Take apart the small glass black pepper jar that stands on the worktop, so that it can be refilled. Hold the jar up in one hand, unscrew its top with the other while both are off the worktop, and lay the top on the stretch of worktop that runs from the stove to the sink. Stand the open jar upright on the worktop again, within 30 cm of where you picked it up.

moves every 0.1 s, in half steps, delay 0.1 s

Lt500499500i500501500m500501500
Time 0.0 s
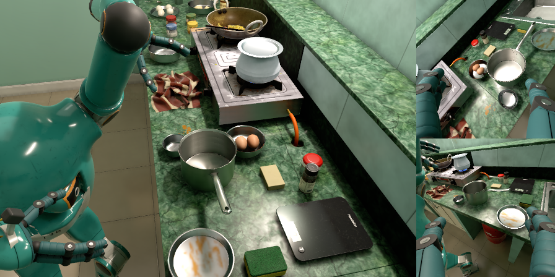C543 R443629332563541566568510428126t500425646i512574647m488574647e371653249 L476618449572564473441536428126t500575645i512426647m488426647e464565399

L511504495504504501500t500491500i500509500m500509500
L529512486513510501500t500488500i500512500m500512500
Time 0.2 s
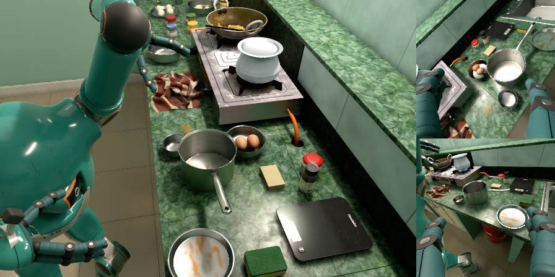C543 R443628332563541566568510428126t500425646i512574647m488574647e371653249 L477618449572564473441537429126t500573646i512428647m488428647e465565398

L553520475521518503500t500489500i500511500m500511500
L572524468533526506500t500491500i500511500m500511500
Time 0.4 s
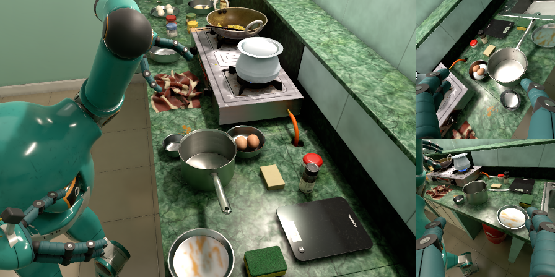C543 R443628332563541566568510428126t500425646i512574647m488574647e371653249 L482620446570567474436542435110t500564646i512437647m488437647e468569393

L587528462541534507500t500493500i500511500m500511500
L596530457544540509500t500494500i500511500m500511500e514572422
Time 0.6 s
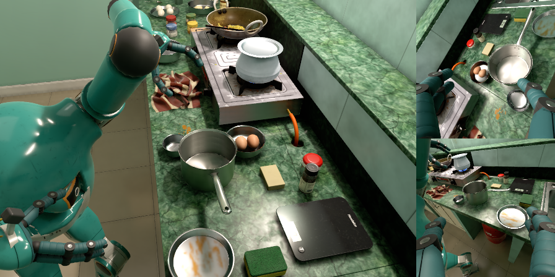C543 R443629332563541566568510428126t500425646i512574647m488574647e371653249 L489623444566571476430546446102t500561646i512441647m488441647e470573389

L600530456546548508500t500494500i500511500m500511500e502564429
L602526454546554510500t500494500i500511500m500511500e503562443
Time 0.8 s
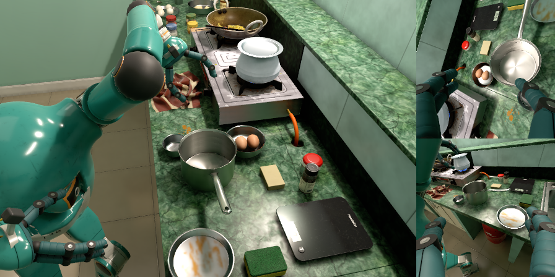C543 R443628332563541566568510428126t500425646i512574647m488574647e371653249 L502627438557579478419551472089t500556646i512450647m488450647e472584377

L603524453545556513500t500493500i500511500m500511500
L603524453543558513500t500492500i500505500m500505500
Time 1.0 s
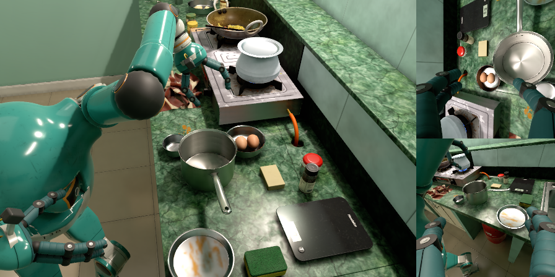C543 R443629332563541566568510428126t500425646i512574647m488574647e371653249 L510629435551584481414550492082t500553646i512455647m488455647e472588374

L602522454541562514500t500491500i500505500m500505500e508532483
L602520454539564514500t500491500i500504500m500504500e508514498
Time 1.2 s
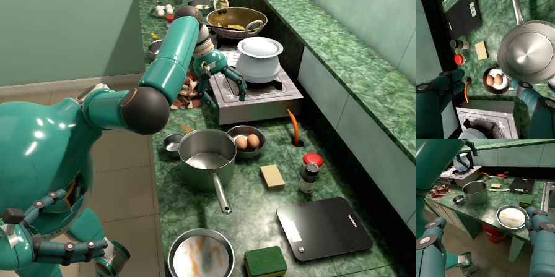C543 R443629332563541566568510428126t500425646i512574647m488574647e371653249 L523633429539591485413542526072t500547646i512459647m488459647e475596370

L600518456533564516500t500496500i500500499m500500499e523516508
L601522458530564519500t500496499i500506499m500506499e541524520
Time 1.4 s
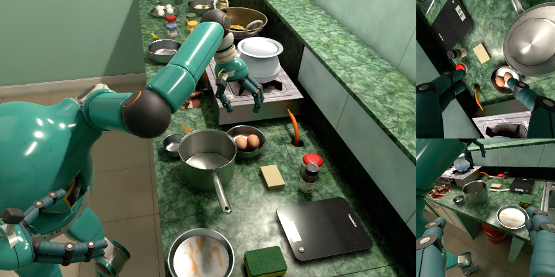C543 R443628332563541566568510428126t500425646i512574647m488574647e371653249 L534635424530595488420532551065t500543646i512461647m488461647e477597371

L603522458526566520500i500501500m500501500e548524531
L602520456524564518500t500493499i500506500m500506500e553520542
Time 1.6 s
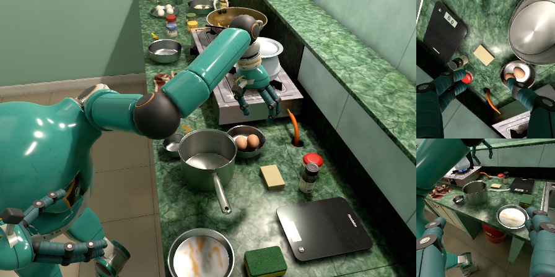C543 R443629332563541566568510428126t500425646i512574647m488574647e371653249 L544638419520598492433520571061t500541645i512463646m488463646e482600374

L597520459519558518500t500485498i500510499m500510499
L586520466512550515500t500499500i500499500m500499500
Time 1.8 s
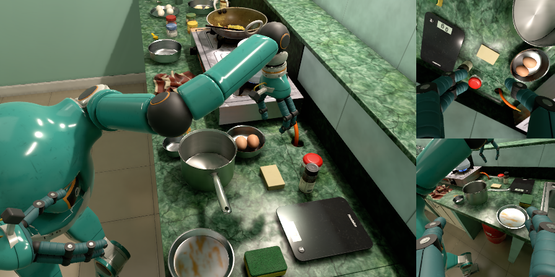C543 R443628332563541566568510428126t500425646i512574647m488574647e371653249 L553639415513599495445511583057t500538645i512464646m488464646e485601377

L579522470510544514500
L567526474507532511500t500507501
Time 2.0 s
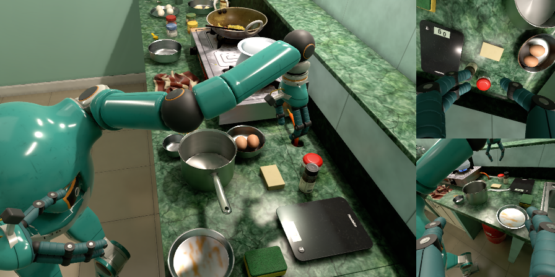C543 R443628332563541566568510428126t500425646i512574647m488574647e371653249 L563643411505600498464503593053t500536645i512465646m488465646e494605387

L558530476504522507500
L552534480502518506500
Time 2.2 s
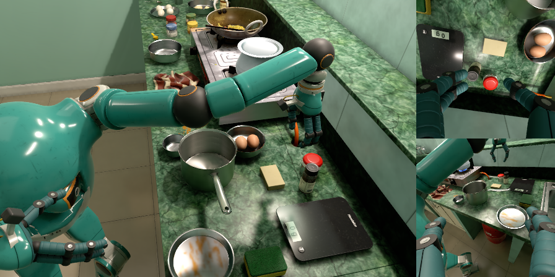C543 R443628332563541566568510428126t500425646i512574647m488574647e371653249 L568645409502600500470501595058t500538645i512463646m488463646e497606390

L547548483501512504500
L542564487
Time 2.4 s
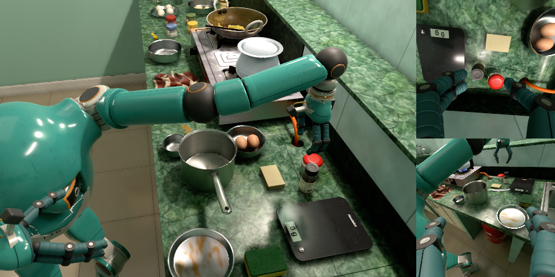C543 R443628332563541566568510428126t500425646i512574647m488574647e371653249 L574649406500600500476500597059t500539645i512463646m488463646e501609398

L530564488
L515550494
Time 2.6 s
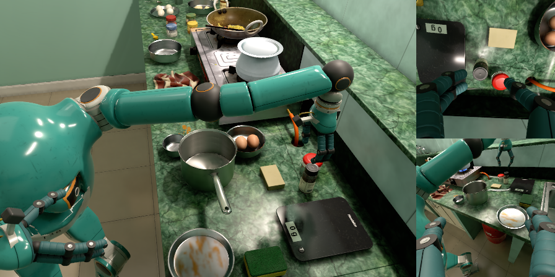C543 R443629332563541566568510428126t500425646i512574647m488574647e371653249 L578658404499600500477500597059t500539645i512463646m488463646e506616406

L505528497
L502510499
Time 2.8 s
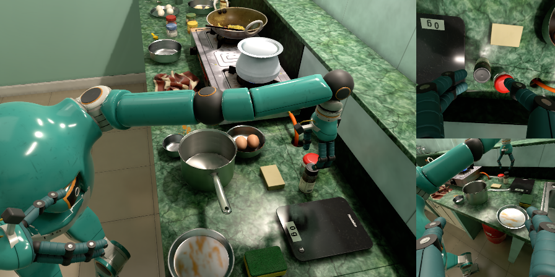C543 R443629332563541566568510428126t500425646i512574647m488574647e371653249 L579661404500600500477500597059t500539645i512463646m488463646e506617405

L501502502
hold
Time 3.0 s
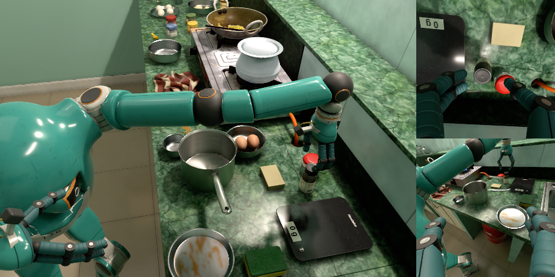C543 R443628332563541566568510428126t500425646i512574647m488574647e371653249 L579662404500600500477500597059t500539645i512463646m488463646e506618405

Lt500498500i500502500m500502500
L501506498t500495500i500505500m500505500
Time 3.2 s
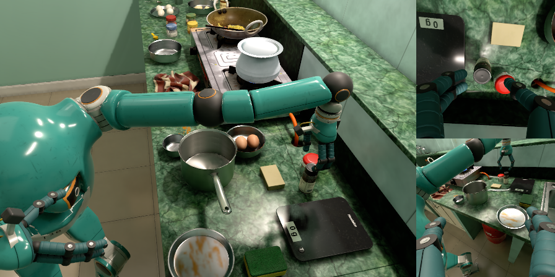C543 R443628332563541566568510428126t500425646i512574647m488574647e371653249 L579662404500600500477500597059t500539645i512463646m488463646e506618404

L503518497
L505530497t500495500i500505500m500505500
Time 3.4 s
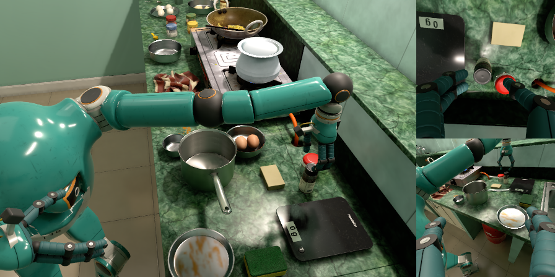C543 R443628332563541566568510428126t500425646i512574647m488574647e371653249 L579664404500600500477500597052t500535645i512466646m488466646e506619404

L505536495t500495500i500505500m500505500
L503534495t500495500i500505500m500505500
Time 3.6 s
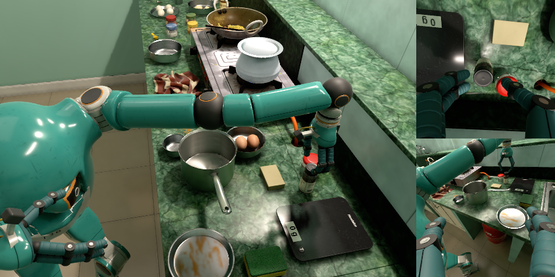C543 R443629332563541566568510428126t500425646i512574647m488574647e371653249 L580668403500600500477500597048t500533645i512468646m488468646e506621404

L501526498t500495500i500505500m500505500
L500514500t500495500i500505500m500505500
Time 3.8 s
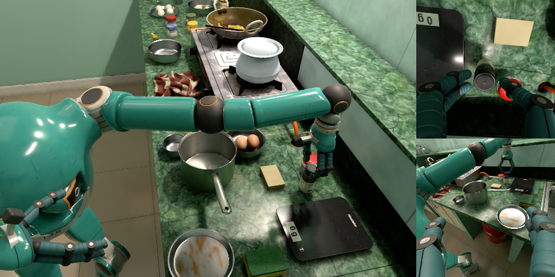C543 R443629332563541566568510428126t500425646i512574647m488574647e371653249 L580670403500600500477500597043t500531645i512470646m488470646e506622403

Lt500495500i500505500m500505500
Lt500495500i500505500m500505500
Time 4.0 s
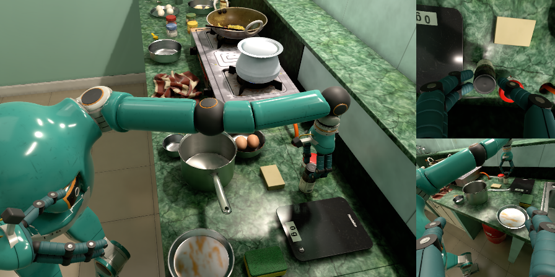C543 R443628332563541566568510428126t500425646i512574647m488574647e371653249 L580671403500600500477500597036t500527645i512474646m488474646e506623402

Lt500495500i500505500m500501500
Lt500501500i500505500m500499500
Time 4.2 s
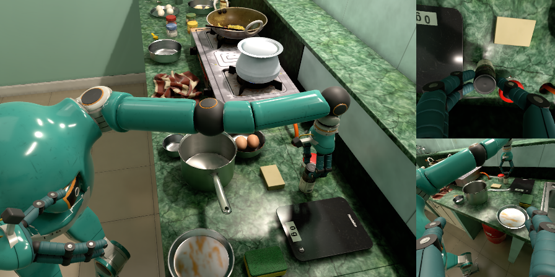C543 R443628332563541566568510428126t500425646i512574647m488574647e371653249 L580671403500600500477500597033t500525646i512477647m488474647e506623402

Lt500501500i500501500
Lt500492498i500504499m500507499
Lt500482494i500510497m500513497
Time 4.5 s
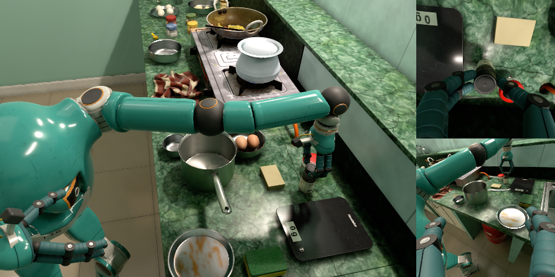C543 R443628332563541566568510428126t500425646i512574647m488574647e371653249 L580671403500600500477500597033t500526646i512477647m488474647e506623402

hold
Lt500483494i500512496m500514496
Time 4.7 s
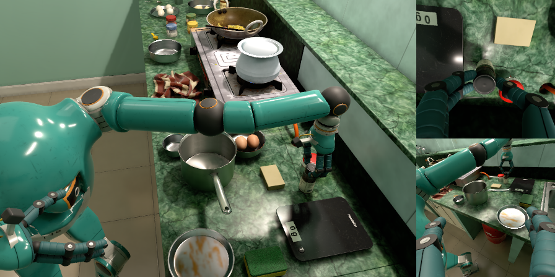C543 R443629332563541566568510428126t500425646i512574647m488574647e371653249 L580671403500600500477500597030t500523645i512478646m488474647e506623402

Rt500501500i500499500m500499500 Lt500483494i500513496m500516496
R514504505499500498500t500510500i500490500m500490500 L500490500499506498500m500516495
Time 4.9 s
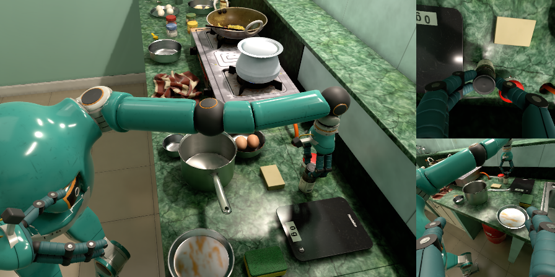C543 R443629332563541566568510428126t500425646i512573647m488573647e371653249 L580671403500600500477500597029t500523645i512478646m488474647e506623402

R532508512499502496500t500512500i500488500m500488500 L499476498499512498500t500482493i500513495e493478496
R555514518498502492500t500511500i500489500m500489500 L495458495499518496500i500513495m500517495
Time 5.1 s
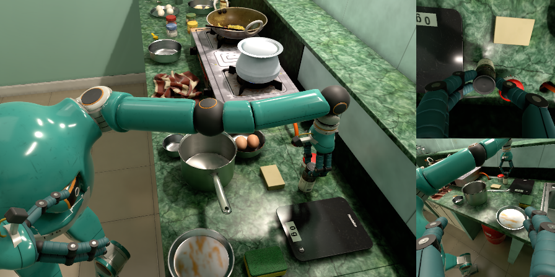C543 R447629333564540565568509427115t500433646i512565647m488565647e374653249 L580669403501600500481500598029t500523645i512479646m488475647e506621401

R575518525497502490500t500508499i500490499m500490499 L490440492498526494500t500481493
R591520529496504486500t500506500i500489500m500489500 L474434482498536492500t500479492i500512496m500519494
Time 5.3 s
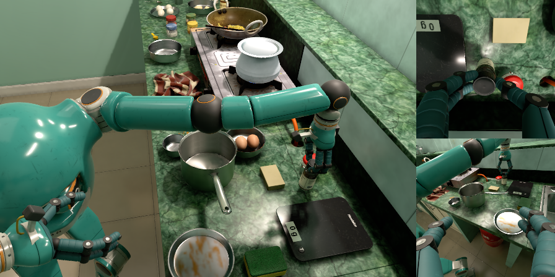C543 R455631336566539565568506427104t500439646i512560647m488560647e380654250 L579663402503600499490501599028t500523645i512480645m488475647e504617399

R600524533496504485500t500506500i500489500m500489500 L459436470497546490500t500477490i500514495m500521493
R602526533495504483500t500506500i500488500m500488500 L443448457497552488500
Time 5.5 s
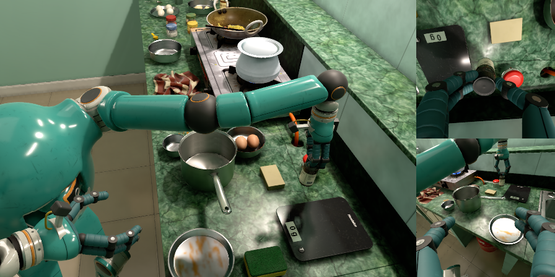C543 R463633338568537563567503426096t500441646i512554647m488554647e385655252 L576658400505600498502502600028t500522645i512480645m488474647e502615395

R604528532495504481500t500507500i500490500m500490500 L433460450499556488500
R601526531493506481500t500508500i500496500m500496500 L428470449501556487500
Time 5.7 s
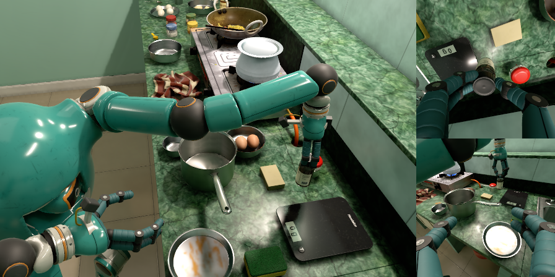C543 R477636343572533562566496425083t500446646i512546647m488546647e397660258 L567652394511599495527502596028t500522645i512480645m488474647e491609379

R603526530493506481500t500508500i500496500m500496500 L426474448501558487500e417478421
R606526531495506483500i500499500m500499500 L424474448503556487500e413476430
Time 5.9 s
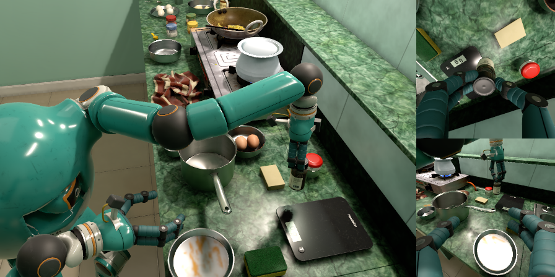C543 R488639346575529559564489424077t500451646i512544647m488544647e405663263 L559649388514599493547500588028t500522645i512480645m488474647e482607370

R603526530495504483500i500493499m500493499 L426474449503552487500
R602528533496504485500i500499500m500499500 L428474449503548489500
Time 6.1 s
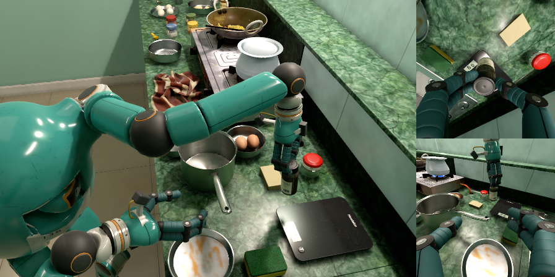C543 R497641349577526558563486424074t500453646i512543647m488543647e408664265 L553647384517598491560497580028t500522645i512480645m488474647e477606367

R603526534496504485500t500503500 L431468450503542489500
R597524536497504488500t500509499i500495500m500495500 L438468455504528493500
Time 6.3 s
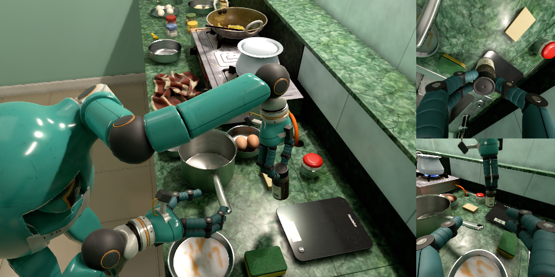C543 R510644354579522557561479423071t500454646i512541647m488541647e417667274 L544643377521597489575491566028t500522645i512480645m488474647e464604359

R586522535t500500499i500501500m500501500 L446468463e443486480
R569516533t500500499 L459472470500502500500e458486489
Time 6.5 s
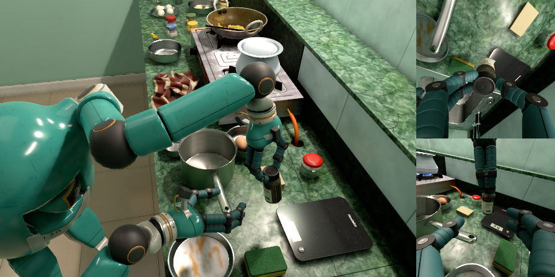C543 R520647358580521556560478423064t500459645i512539647m488539647e422667280 L538640373522597489578489562028t500522645i512480645m488474647e458603356

R549512526t500498500 L471480479
R527508516 L482490488
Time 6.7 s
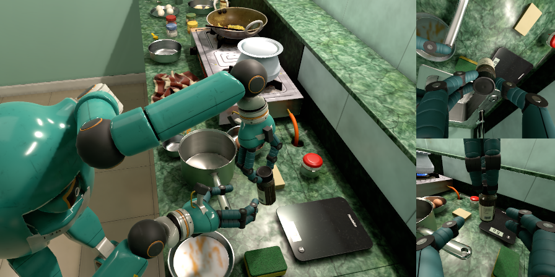C543 R525648361580521556560478423068t500456645i512542647m488542647e426667284 L534638371522597489578490562028t500522645i512480645m488474647e455602355

hold
hold
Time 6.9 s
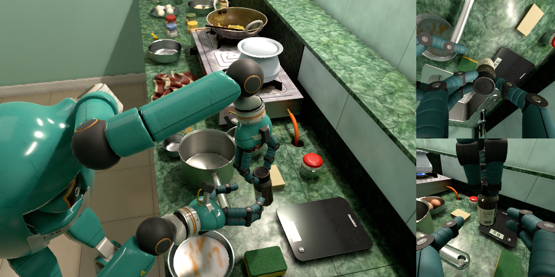C543 R527649362580521556560478423068t500457645i512542647m488542647e426667286 L533637370522597489578490562028t500522645i512480645m488474647e454602355

hold
R512496505509500502500t500502500i500498500m500498500
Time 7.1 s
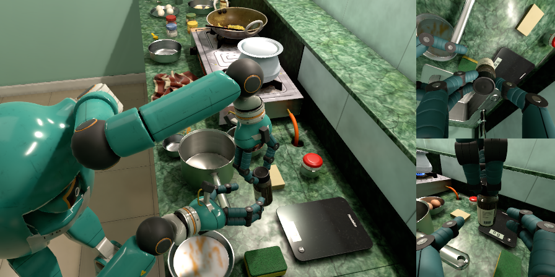C543 R527648362580521556559478423068t500457645i512542647m488542647e426667286 L534637370522597489578490562028t500522645i512480645m488474647e454602355

R524494512517500502500t500505500i500495500m500495500 L500498500
R532496518517498502500 Lt500478491i500514496m500522492
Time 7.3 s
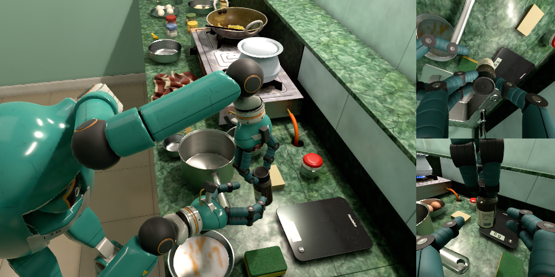C543 R529648363580518557560483422065t500458645i512541647m488541647e428668288 L534637370522597489578490562028t500522645i512480645m488474647e454602355

R532500520515498502500t500505500i500495500m500495500
R527502517511500501500t500505500i500495500m500495500
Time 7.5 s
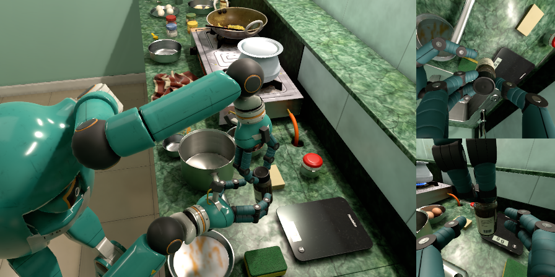C543 R533648365579515559561488421059t500461645i512538647m488538647e429668291 L534637370522597489578490562028t500522645i512480646m488474647e454602355

R518502514t500505500i500495500m500495500
R510502508t500505500i500495500m500495500
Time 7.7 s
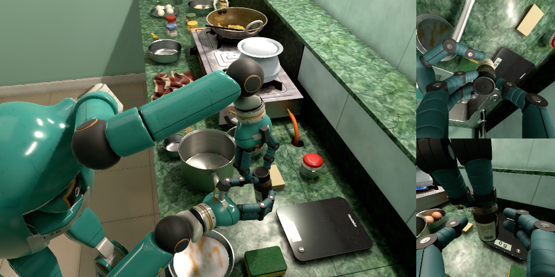C543 R535648367579514559561490421054t500464645i512535647m488535647e431668293 L534637370522597489578490562028t500522645i512481646m488474647e454602355

Rt500505500i500495500m500495500
Rt500505500i500495500m500495500
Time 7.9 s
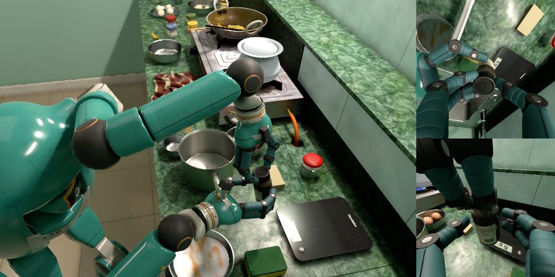C543 R535648367579514559561490421050t500466645i512533647m488533647e431667294 L534637370522597489578490562028t500522645i512481646m488474647e454602355

Rt500505500i500495500m500495500
Rt500505500i500495500m500495500
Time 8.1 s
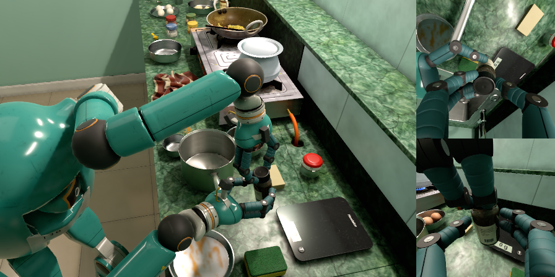C543 R535648367579514559560490421043t500470645i512529647m488530647e431667294 L534637370522597489578490562028t500522645i512481646m488474647e454602355

Rt500504500i500495500m500495500
Rt500499500i500499500m500498500
Rt500508498i500493498m500493498
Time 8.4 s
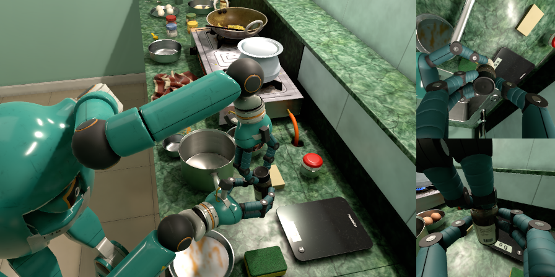C543 R535648367580514559560490421039t500471645i512528647m488528647e431668294 L534637370522597489578490562028t500522645i512481646m488474647e454602355

Rt500518494i500486496m500487496
Rt500526491i500481494m500481494
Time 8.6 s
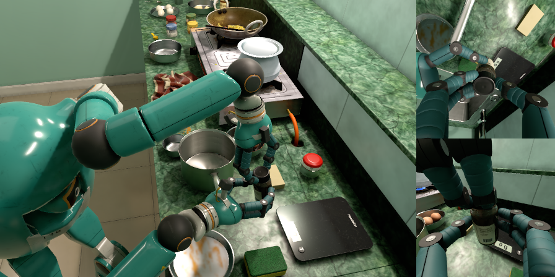C543 R535648367580514559560490421038t500472645i512527647m488527647e431668294 L534637370522597489578490562028t500522645i512480646m488474647e454602355

Rt500524491
Rt500524491i500480494m500481494
L500500500500496500500
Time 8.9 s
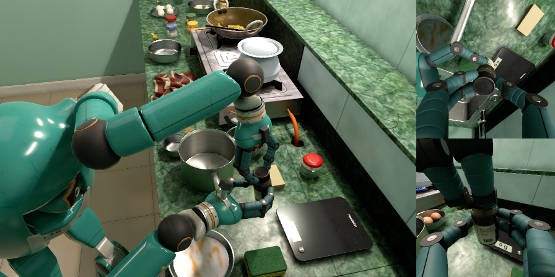C543 R535648367579514559560490421036t500474645i512526646m488526646e431667294 L534637370522597489578490562028t500522645i512481646m488474647e454602355

L500500500496482501500
L498500499492462500500
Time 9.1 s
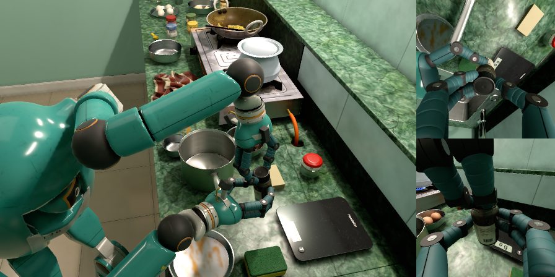C543 R535648367579514559561490421035t500474645i512526646m488526646e431667294 L534637370522597489576490564027t500522645i512481646m488474647e454602355

L495500497487440499500
L495500495484422500500
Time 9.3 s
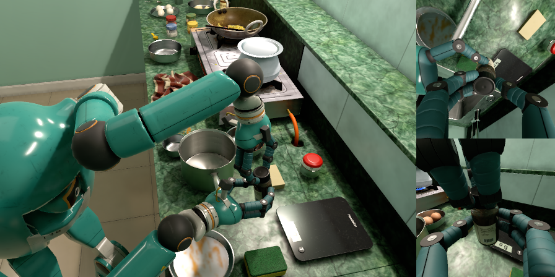C543 R535648367579514559561490421035t500475644i512527647m488526646e431667293 L533637370524597489564493576027t500522645i512481646m488474647e453604354

L495500495480408503500e487518489
Ri500479493m500479494 L497500495478398504500
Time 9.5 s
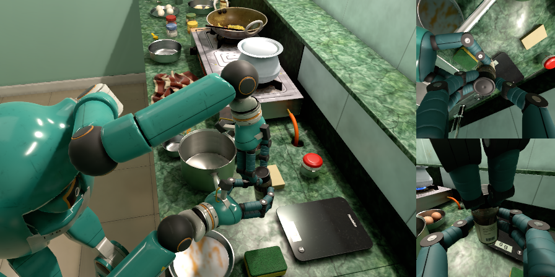C543 R535648367579514560561489421035t500475644i512527647m488527647e431667293 L533637370527596491539498592027t500522645i512481646m488474647e451606353

L496500493480396501500e489518491
L498500492480396501500e489520491
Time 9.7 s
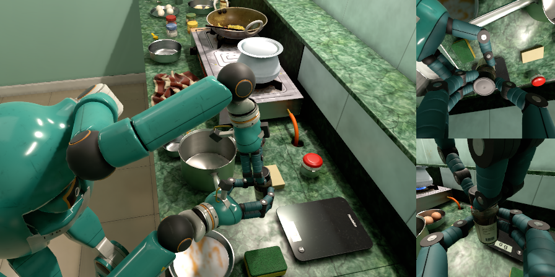C543 R535648367579514559561489421034t500475644i512527647m488526647e431667293 L533637369529596494502506600027t500522645i512481646m488474647e450608352

R500498500500500500500 L500498492478396502500e498516494
L500498494478394502500e503512497
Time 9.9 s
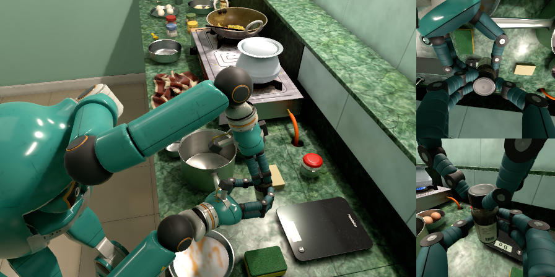C543 R535648367579514559561489421034t500475644i512526647m488526647e431667293 L532637368530595498465513593027t500522645i512481646m488474647e450610351

L502500493478396502500
L503500495480398501500
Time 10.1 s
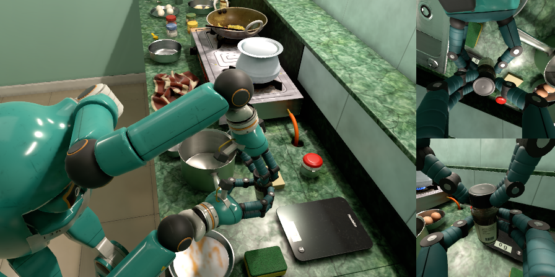C543 R535648367579514559561489421034t500475644i512526647m488526647e431667293 L533637368529596502432520571027t500522645i512481646m488474647e451612351

L505498497480396501500
L505498497480396501500e520504505
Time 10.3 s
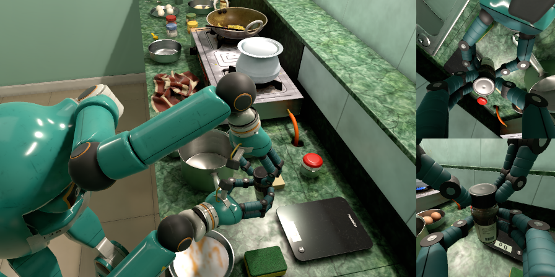C543 R535648367579514559561489421034t500475644i512526647m488526647e431667293 L533637367528596505411523539027t500522645i512481646m488474647e453613351

R500500500 L506498498480396501500
L506498500479396499500i500513495m500523491
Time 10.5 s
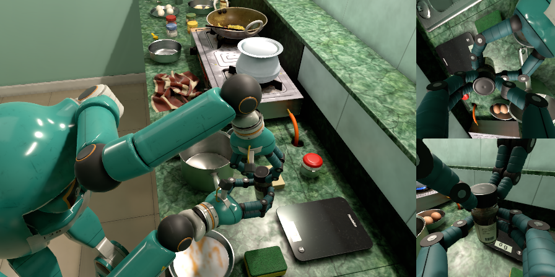C543 R535648367579514559561489421034t500475644i512526647m488526647e431667293 L534637367525597508403524501027t500522645i512481646m488474647e455613352

L506500500479396499500e519490509
L507498502478396502500e516472514
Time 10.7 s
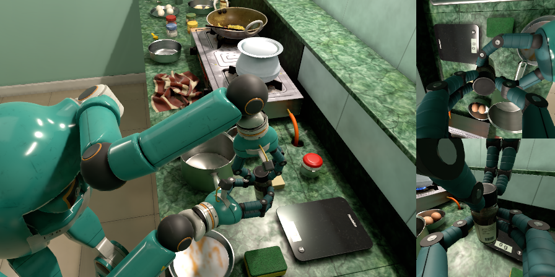C543 R535648367579514559561489421034t500475644i512526647m488526647e431667293 L534637367521597509410523463027t500522645i512481646m488474647e457613353

L505496503478396502500e516476514
L505498505480396501500e512478513
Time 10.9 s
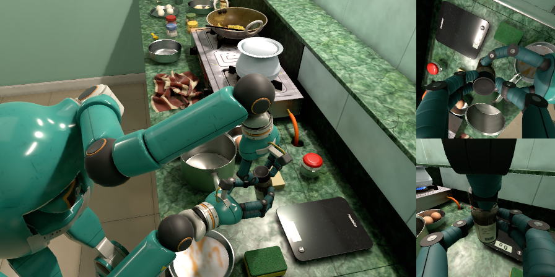C543 R535648367579514559561489421034t500475644i512526647m488526647e431667293 L535636367517598508431518430027t500522645i512481645m488475647e459610354

L505500505480398501500
L504498507480396501500e512478513
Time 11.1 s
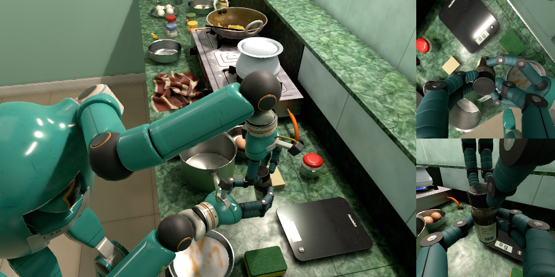C543 R535648367579514559561489421034t500475644i512526647m488526647e431667293 L535636367514599506462511408027t500522645i512481645m488475647e461608356

L502500508480396501500e507480511
L500498508480396501500e508488508
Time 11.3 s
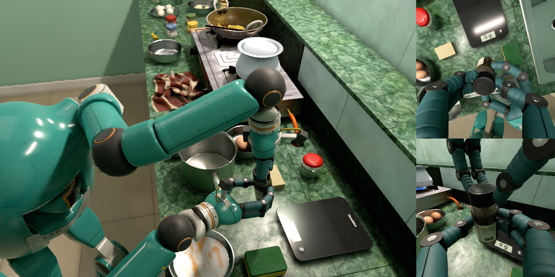C543 R535648367579514559561489421034t500475644i512526647m488526647e431667293 L536636368511599503499503400027t500522645i512481645m488475647e462605357

L500498508480398501500e507498504
L500500506480396501500e497490503
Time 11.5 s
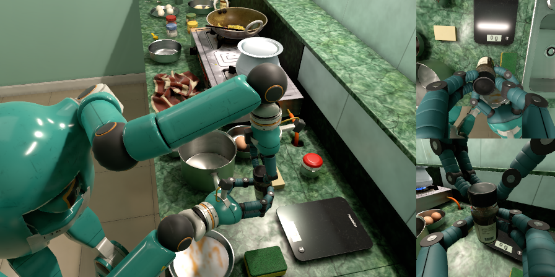C543 R535648367579514559561489421034t500475644i512526647m488526647e431667293 L536636368510599499537495407027t500522645i512481645m488475647e463605357

L496500507480398503500e490484503
L493500506480400503500
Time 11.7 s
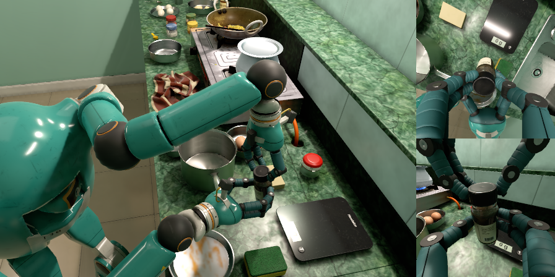C543 R535648367579514559561490421034t500475644i512526647m488526647e431667293 L536636369511599496562490422027t500522645i512481645m488475647e462604358

L495500503484414502500
L499500502488438501500e495506495
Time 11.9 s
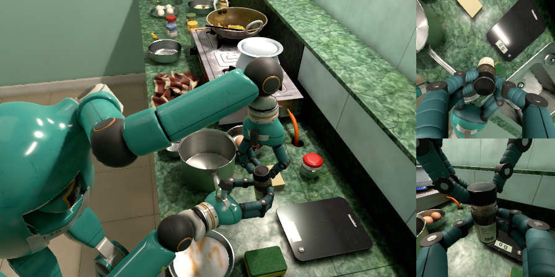C543 R535648367579514559561489421034t500474644i512526647m488526647e431667293 L535636370512599492590485458027t500522645i512481645m488475646e461604357

L499496502494466502500
L496490501498488501500
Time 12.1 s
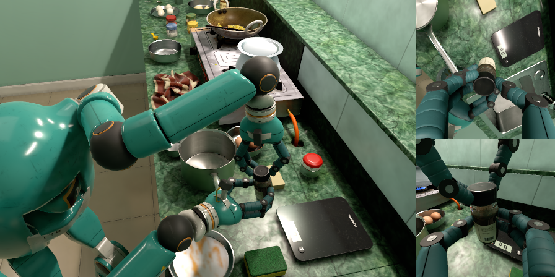C543 R535648367579514559561489421034t500474644i512526647m488526647e431667293 L535636370514599491596484477027t500522645i512481645m488475646e461604357

L496488499
L498488499
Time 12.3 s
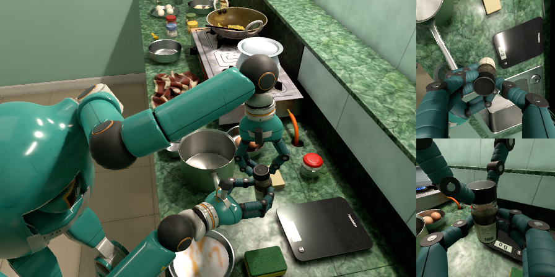C543 R535648367579514559561489421034t500474644i512526647m488526647e431667293 L535635370514599491597485480027t500522645i512481645m488475646e461604357

L498488501
L498488501
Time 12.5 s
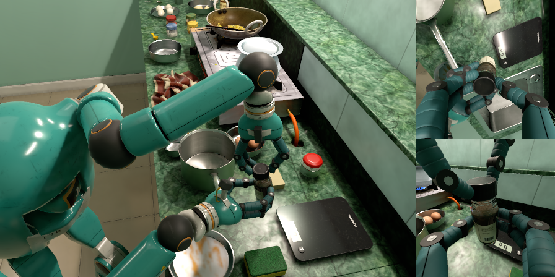C543 R535648367579514559561489421034t500474644i512526647m488526647e431667293 L534634370514599491597485479027t500522645i512481645m488475646e461603357

hold
hold
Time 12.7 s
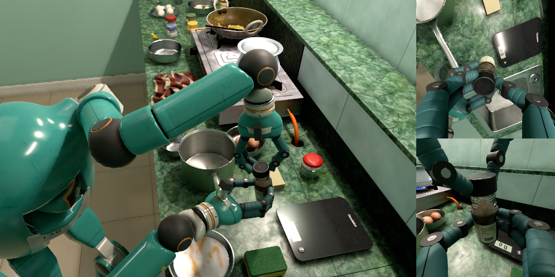C543 R535648367579514559561489421034t500474644i512526647m488526647e431667293 L534632370514599491597484479027t500522645i512481645m488475646e461603358

hold
hold
R512512497500496500500 L506496515501498502500
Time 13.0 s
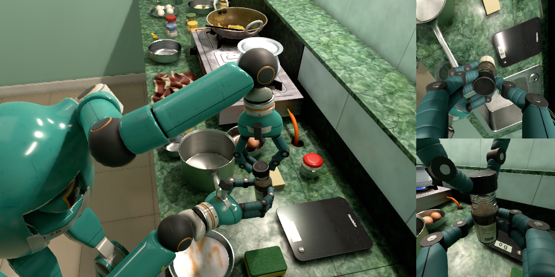C543 R535648367579514559561489421034t500474644i512526647m488526647e431667293 L534632370514599491597484479027t500522645i512481645m488475646e461603358

R523526492499492504500 L515496531501494504500
R538542488498486507500e514484515 L524518543502490506500e532498518
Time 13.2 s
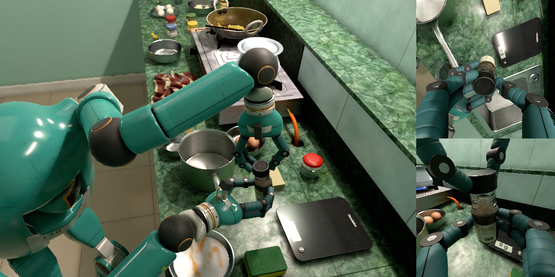C543 R537650367578515561562490422034t500474644i512526647m488526647e432665293 L535632372513599491597485480027t500522645i512481645m488475646e463602359

R547554491498480509500t500522492m500480493e521494540 L530542550502488508500e538508517
R541564499499476511500e526500559 L522562552502486508500t500479492i500512496m500523491e536522511
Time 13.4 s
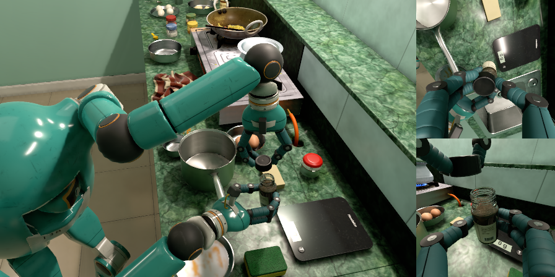C543 R541655366574518565567491426034t500474644i512526647m488526647e434665297 L538635377511599492598488484027t500522645i512481645m488475646e467603361

R528572511497470513500 L508578552503482510500e527534501
R507570519497470513500 L492588546501480512500
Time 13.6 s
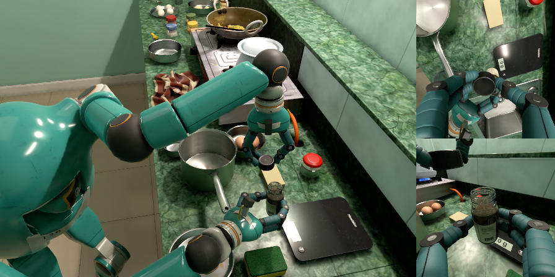C543 R545661366568521570572493431034t500474644i512526647m488525647e435665301 L540640381509599493599491488027t500522645i512481645m488475646e469604361

R484556519499474511500 L478596541501480512500
R474538511498482507500 L472604534503480512500
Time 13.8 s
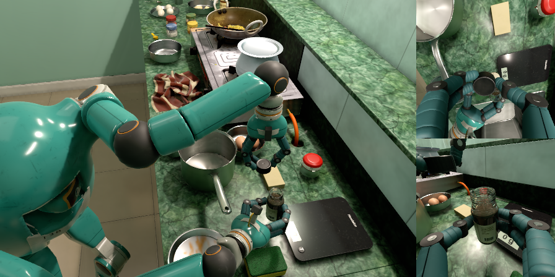C543 R545668368559524577580497440034t500474645i512526647m488525647e438664308 L539649386505600494600495495027t500523645i512481645m488475646e471609361

R482520503 L470610527506480513500e500554485
L477610521503482512500
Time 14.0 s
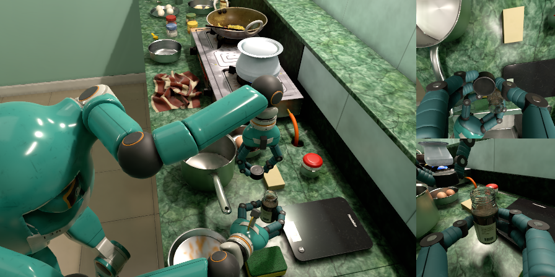C543 R542673370552526581584499446034t500474645i512526647m488525647e438664310 L536660390501600495600500503027t500523645i512481645m488475646e472615359

R500500500 L483606515502488508500
L491594511502492506500
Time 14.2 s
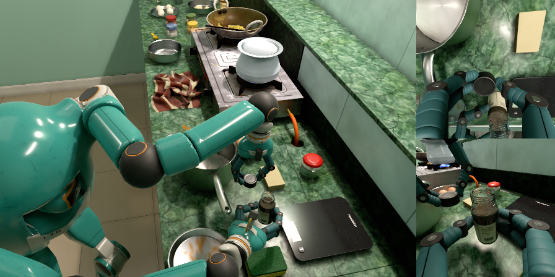C543 R542674369551527582585499447034t500474645i512526647m488525647e438665309 L533672393496600496599504510028t500523645i512481645m488475646e472621358

L495570503
L498546501
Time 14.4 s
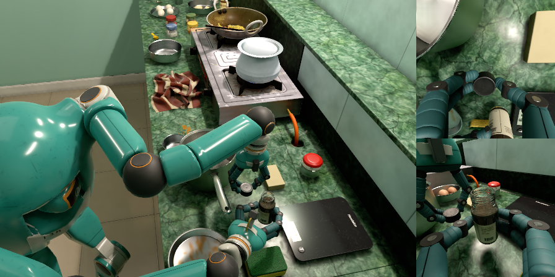C543 R542674370551527581585499447034t500474645i512526647m488525647e438665309 L531685394494600497599507514028t500523645i512481645m488475646e473629357

L498522501
hold
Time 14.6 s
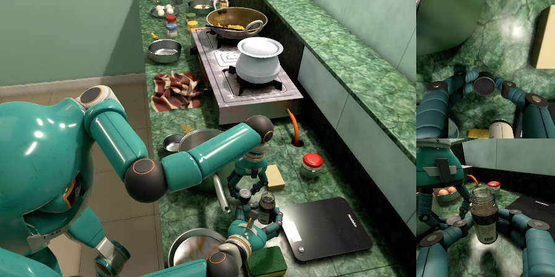C543 R542674370552527581585499447034t500474645i512526647m488525647e438665309 L531689394494600497599507513028t500523645i512481645m488475646e473631357

hold
hold
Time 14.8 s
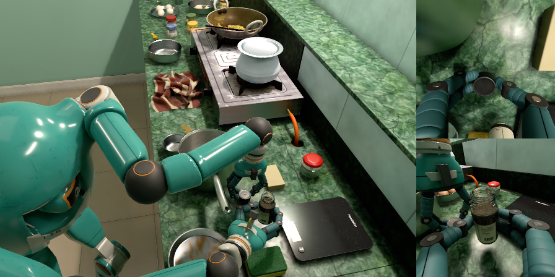C543 R542674369552527581585499447034t500474645i512526647m488525647e438665309 L531689394494600497599507513028t500523645i512481645m488475646e472631357

L502502499
L502508499
L500512500
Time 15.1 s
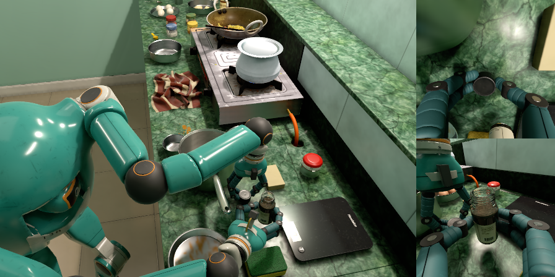C543 R542674370552527581585499447034t500474645i512526647m488525647e438665309 L531690394494600497599506513028t500523645i512481645m488475646e473631357

L500512500
L500512500
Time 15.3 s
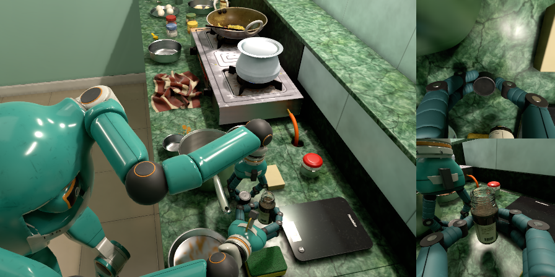C543 R542674370552527581585499447034t500474645i512526647m488525647e438665309 L531691394494600497599506513028t500523645i512481645m488475646e473632357

L500512500
L500512500
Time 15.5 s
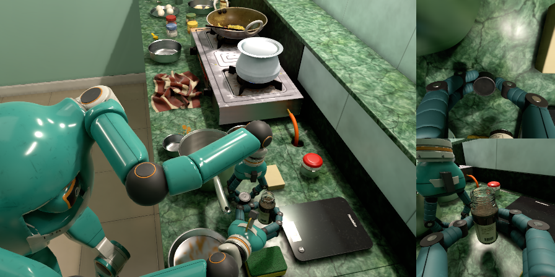C543 R542674370552527581585499447034t500474645i512526647m488525647e438665309 L531693394494600497599507513028t500523645i512481645m488475646e473633357

L500512500e500498500
hold
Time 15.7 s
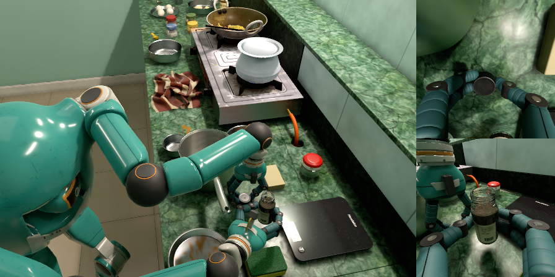C543 R542674370552527581585499447034t500474645i512526647m488525647e438665309 L531694394494600497599506513027t500522645i512481645m488475646e473633357

L500498500e500504500
hold
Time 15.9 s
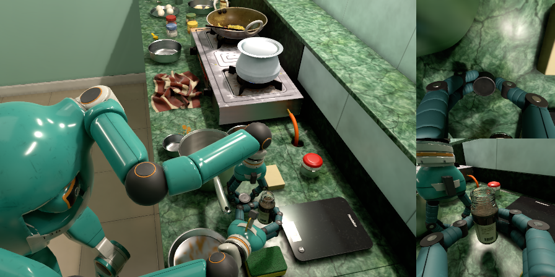C543 R542674370552527581585499447034t500474645i512526647m488525647e438665309 L531693394494600497599506513028t500523645i512481645m488475646e473633357

hold
hold
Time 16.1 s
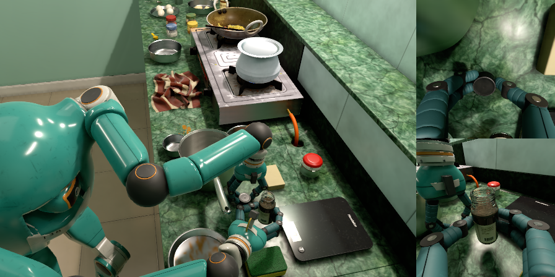C543 R542674370552527581585499447034t500474645i512526647m488525647e438665309 L531693394494600497599506513027t500523645i512481645m488475646e473633357

hold
hold
R496506501500498500500 L500502500t500485495i500508498m500515495
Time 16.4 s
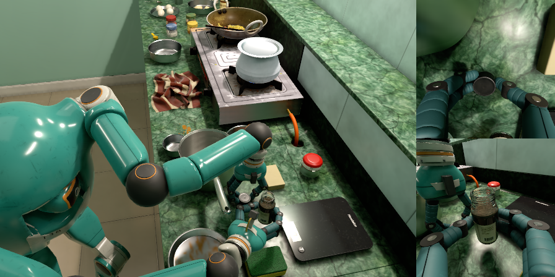C543 R542674370552527581585499447034t500474645i512526647m488525647e438665309 L531693394494600497599506513027t500522645i512481645m488475646e473633357

R492510500501496502500 Lt500497499i500502500m500504499
R490514501501496502500 Lt500501500i500499500m500499500
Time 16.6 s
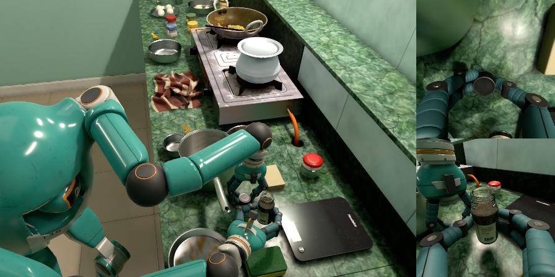C543 R541675370550527582585499448034t500474645i512526647m488525647e438665309 L531693394494600497599506513029t500523645i512480646m488474646e473633357

R490516501499494502500 Lt500503500i500498500m500498500
R488518501499494504500 Lt500503500i500497500m500497500
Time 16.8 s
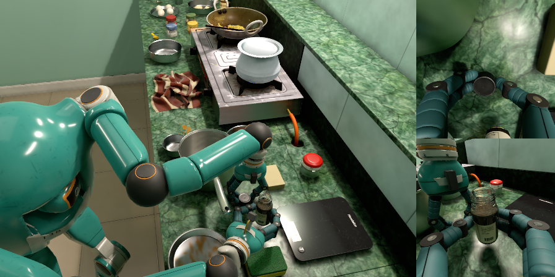C543 R540677370548528583586500450034t500474645i512526647m488525647e438666309 L531693394494600497599506513032t500525645i512479646m488473646e473634357

R486516502499494504500 L500498500t500506500i500493500m500495500
R485518500499494502500 L498480501t500511500i500488500m500491500
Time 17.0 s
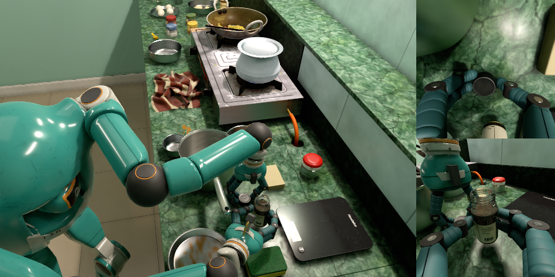C543 R538679370546529584588501452034t500474645i512526647m488525647e437667309 L531693394494600497599507513036t500526645i512477646m488471646e473633357

R487516499501494502500 L500458500m500494500
R489516499501496502500 L502436501t500506500m500498500
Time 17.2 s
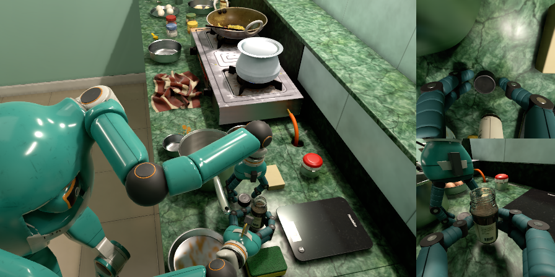C543 R537680370544529585589502454034t500474645i512526647m488525647e437667309 L531689394494600497599506513049t500534645i512469646m488466646e473631357

R490514501 L507422502499500496500
R492510500 L509418504497498480500e484452496
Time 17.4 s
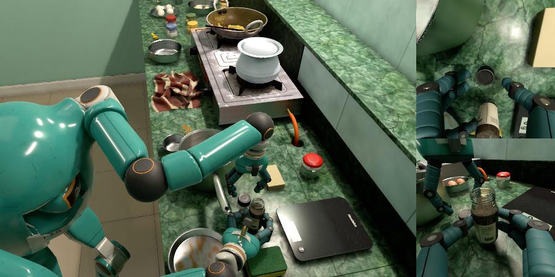C543 R536682370543529585589502454034t500474645i512526647m488525647e436668309 L532681395495600497599505513052t500535645i512467646m488466646e473627357

R494508500 L509422502493498467500
R494506500500498500500 L507434502493498460500
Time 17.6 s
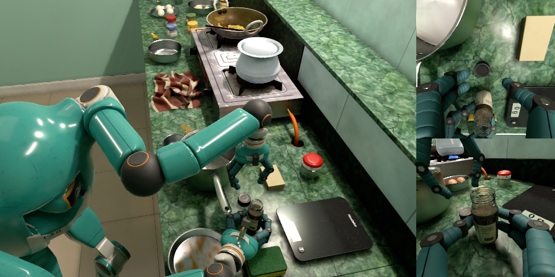C543 R535683370543529585589502454034t500474645i512526647m488525647e436669308 L533675395504600495599497514052t500535645i512467646m488466646e471625357

R496504499 L509446502493498460500
R498504501 L509454502493500467500
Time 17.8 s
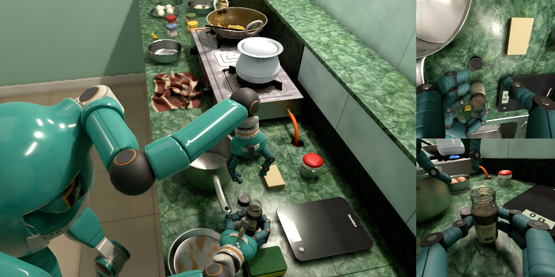C543 R535683370543529586589502455034t500474645i512526646m488525647e436670308 L534668395519598493597482515052t500535645i512466646m488466646e467621355

L507462502496500476500
L504478501499500488500
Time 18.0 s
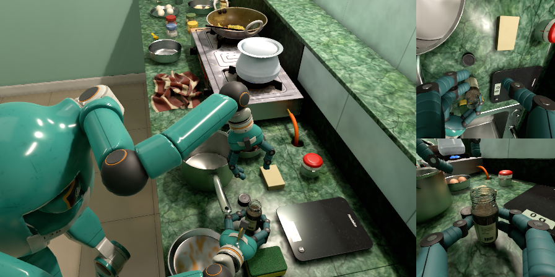C543 R534683370543529586589502455034t500474645i512526646m488525647e436670308 L535663395530595490595472516052t500535645i512466646m488466646e464620354

hold
hold
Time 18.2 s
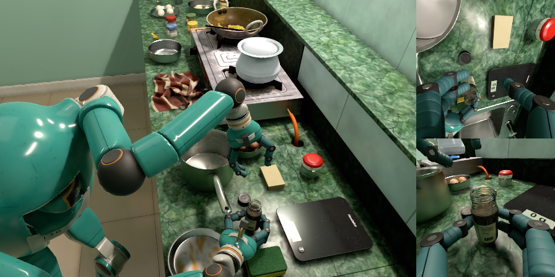C543 R534683370542529586589502455034t500474645i512526646m488525647e436670308 L536661395533594490594469516052t500535645i512466646m488466646e462619353

hold
L500500500
Rt500517495i500485495m500485495
Rt500506499i500495499m500495499
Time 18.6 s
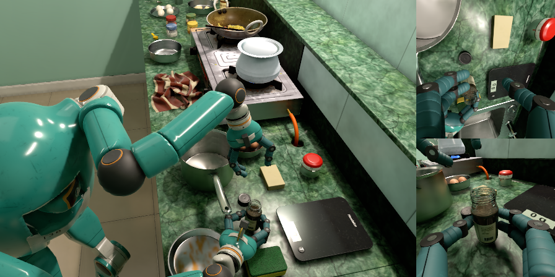C543 R534683370542529586589502455034t500474645i512526646m488525646e436670308 L536661395533594490594469516052t500535645i512466646m488466646e462619353

Rt500499500i500501500m500501500
Rt500498500i500502500m500502500
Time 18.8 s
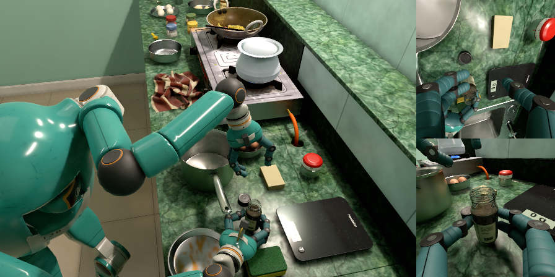C543 R534683370542529586589502455037t500473645i512527647m488526647e436670308 L536661395533594490594469516052t500535645i512466646m488466646e462619353

Rt500497500i500503500m500503500
Rt500497500i500504500m500504500
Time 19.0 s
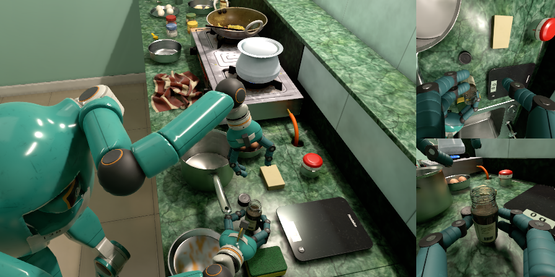C543 R534683370542529586589502455040t500471645i512528647m488528647e436670308 L536661395533594490594469516052t500535645i512466646m488466646e462619353

Rt500489500i500510500m500511500
Rt500491500
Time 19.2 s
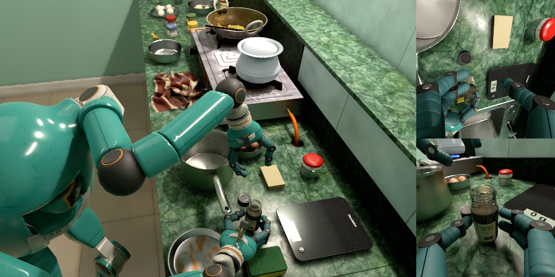C543 R534684370542529586589502455046t500468645i512531647m488531647e436670308 L536661395533594490594469516052t500535645i512466646m488466646e462619353

Rm500507500
hold
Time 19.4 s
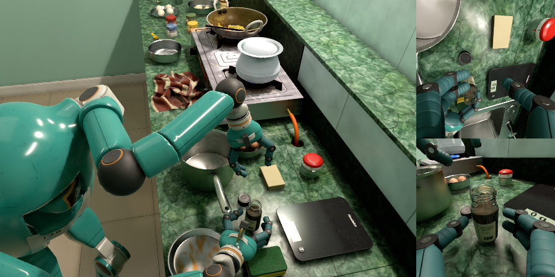C543 R534684370542529586589502455057t500463645i512536647m488536647e436670308 L536661395533594490594469516052t500535645i512466646m488466646e462619353

R499500496
R490494480
R480486458
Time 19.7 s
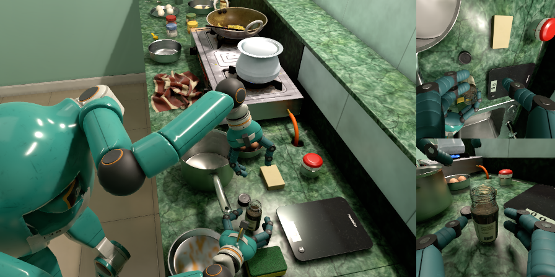C543 R534683369542529586589502455059t500462645i512538647m488538647e435671307 L536661395533594490594469516052t500535645i512466646m488466646e462619353

R475470436 L500500500
R471454425
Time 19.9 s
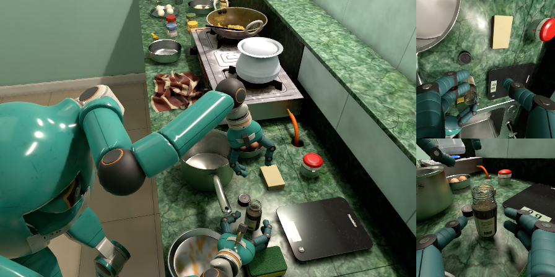C543 R532681364543529585589502455059t500462645i512538647m488538647e432672301 L536661395533594490594469516052t500535645i512466646m488466646e462619353

R477438423
R485430429e491464451
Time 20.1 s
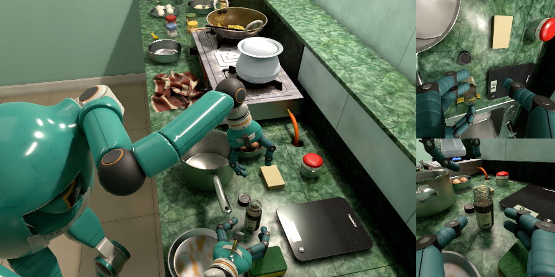C543 R529676355543530585589502455059t500462645i512538647m488538647e430670294 L536661395533594490594469516052t500535645i512466646m488466646e462619353

R494438446
R495456460
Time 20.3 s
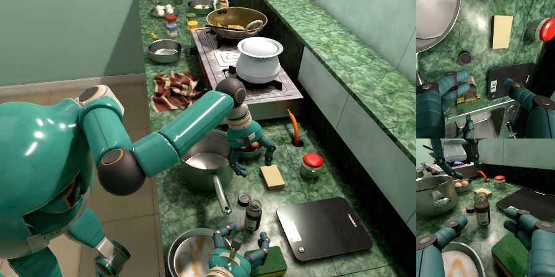C543 R528668348543530585589502455059t500462645i512538647m488538647e430666290 L536661395533594490594469516052t500535645i512466646m488466646e462619353

R499476480
R500490494
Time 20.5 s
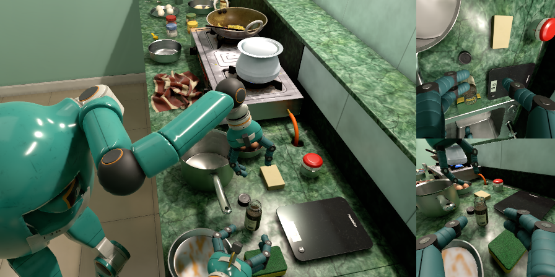C543 R527664344543529586589502455059t500462645i512538647m488538647e430664289 L536661395533594490594469516052t500535645i512466646m488466646e462619353

hold
hold
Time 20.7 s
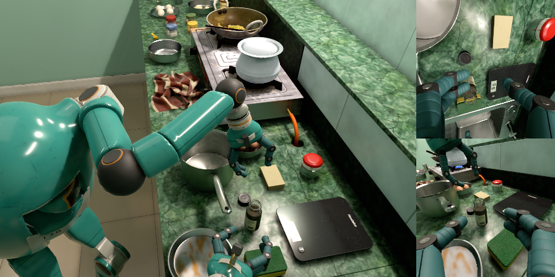C543 R527663344543529586589502455059t500462645i512538647m488538647e430664289 L536661395533594490594469516052t500535645i512466646m488466646e462619353

hold
hold
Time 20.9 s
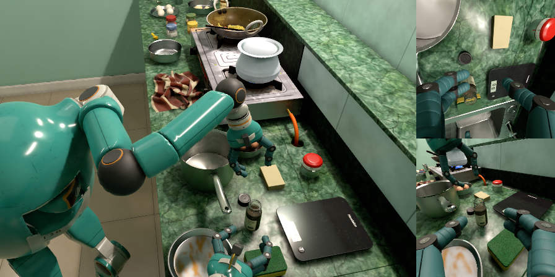C543 R527663344543529586589502455059t500462645i512538647m488538647e430664289 L536661395533594490594469516052t500535645i512466646m488466646e462619353

hold
hold
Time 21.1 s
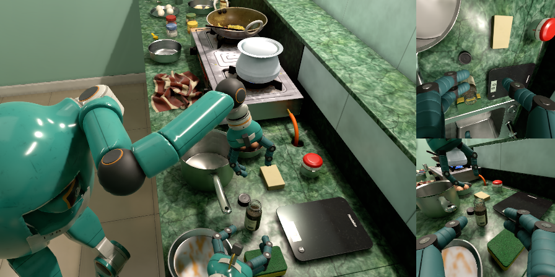C543 R527663344543529586589502455059t500462645i512538647m488538647e430664289 L536661395533594490594469516052t500535645i512466646m488466646e462619353

hold
hold
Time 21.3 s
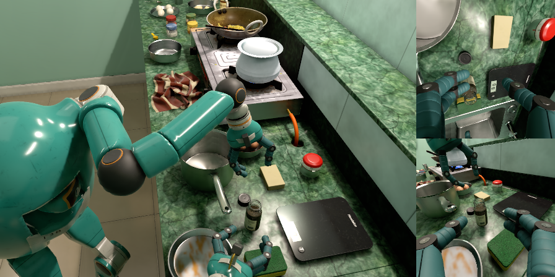C543 R527663344543529586589502455059t500462645i512538647m488538647e430664289 L536661395533594490594469516052t500535645i512466646m488466646e462619353

hold
hold
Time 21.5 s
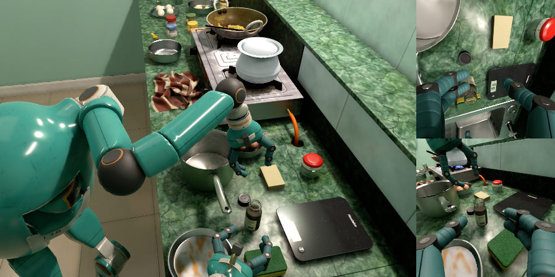C543 R527664344543529586589502455059t500462645i512538647m488538647e430664289 L536661395533594490594469516052t500535645i512466646m488466646e462619353

done
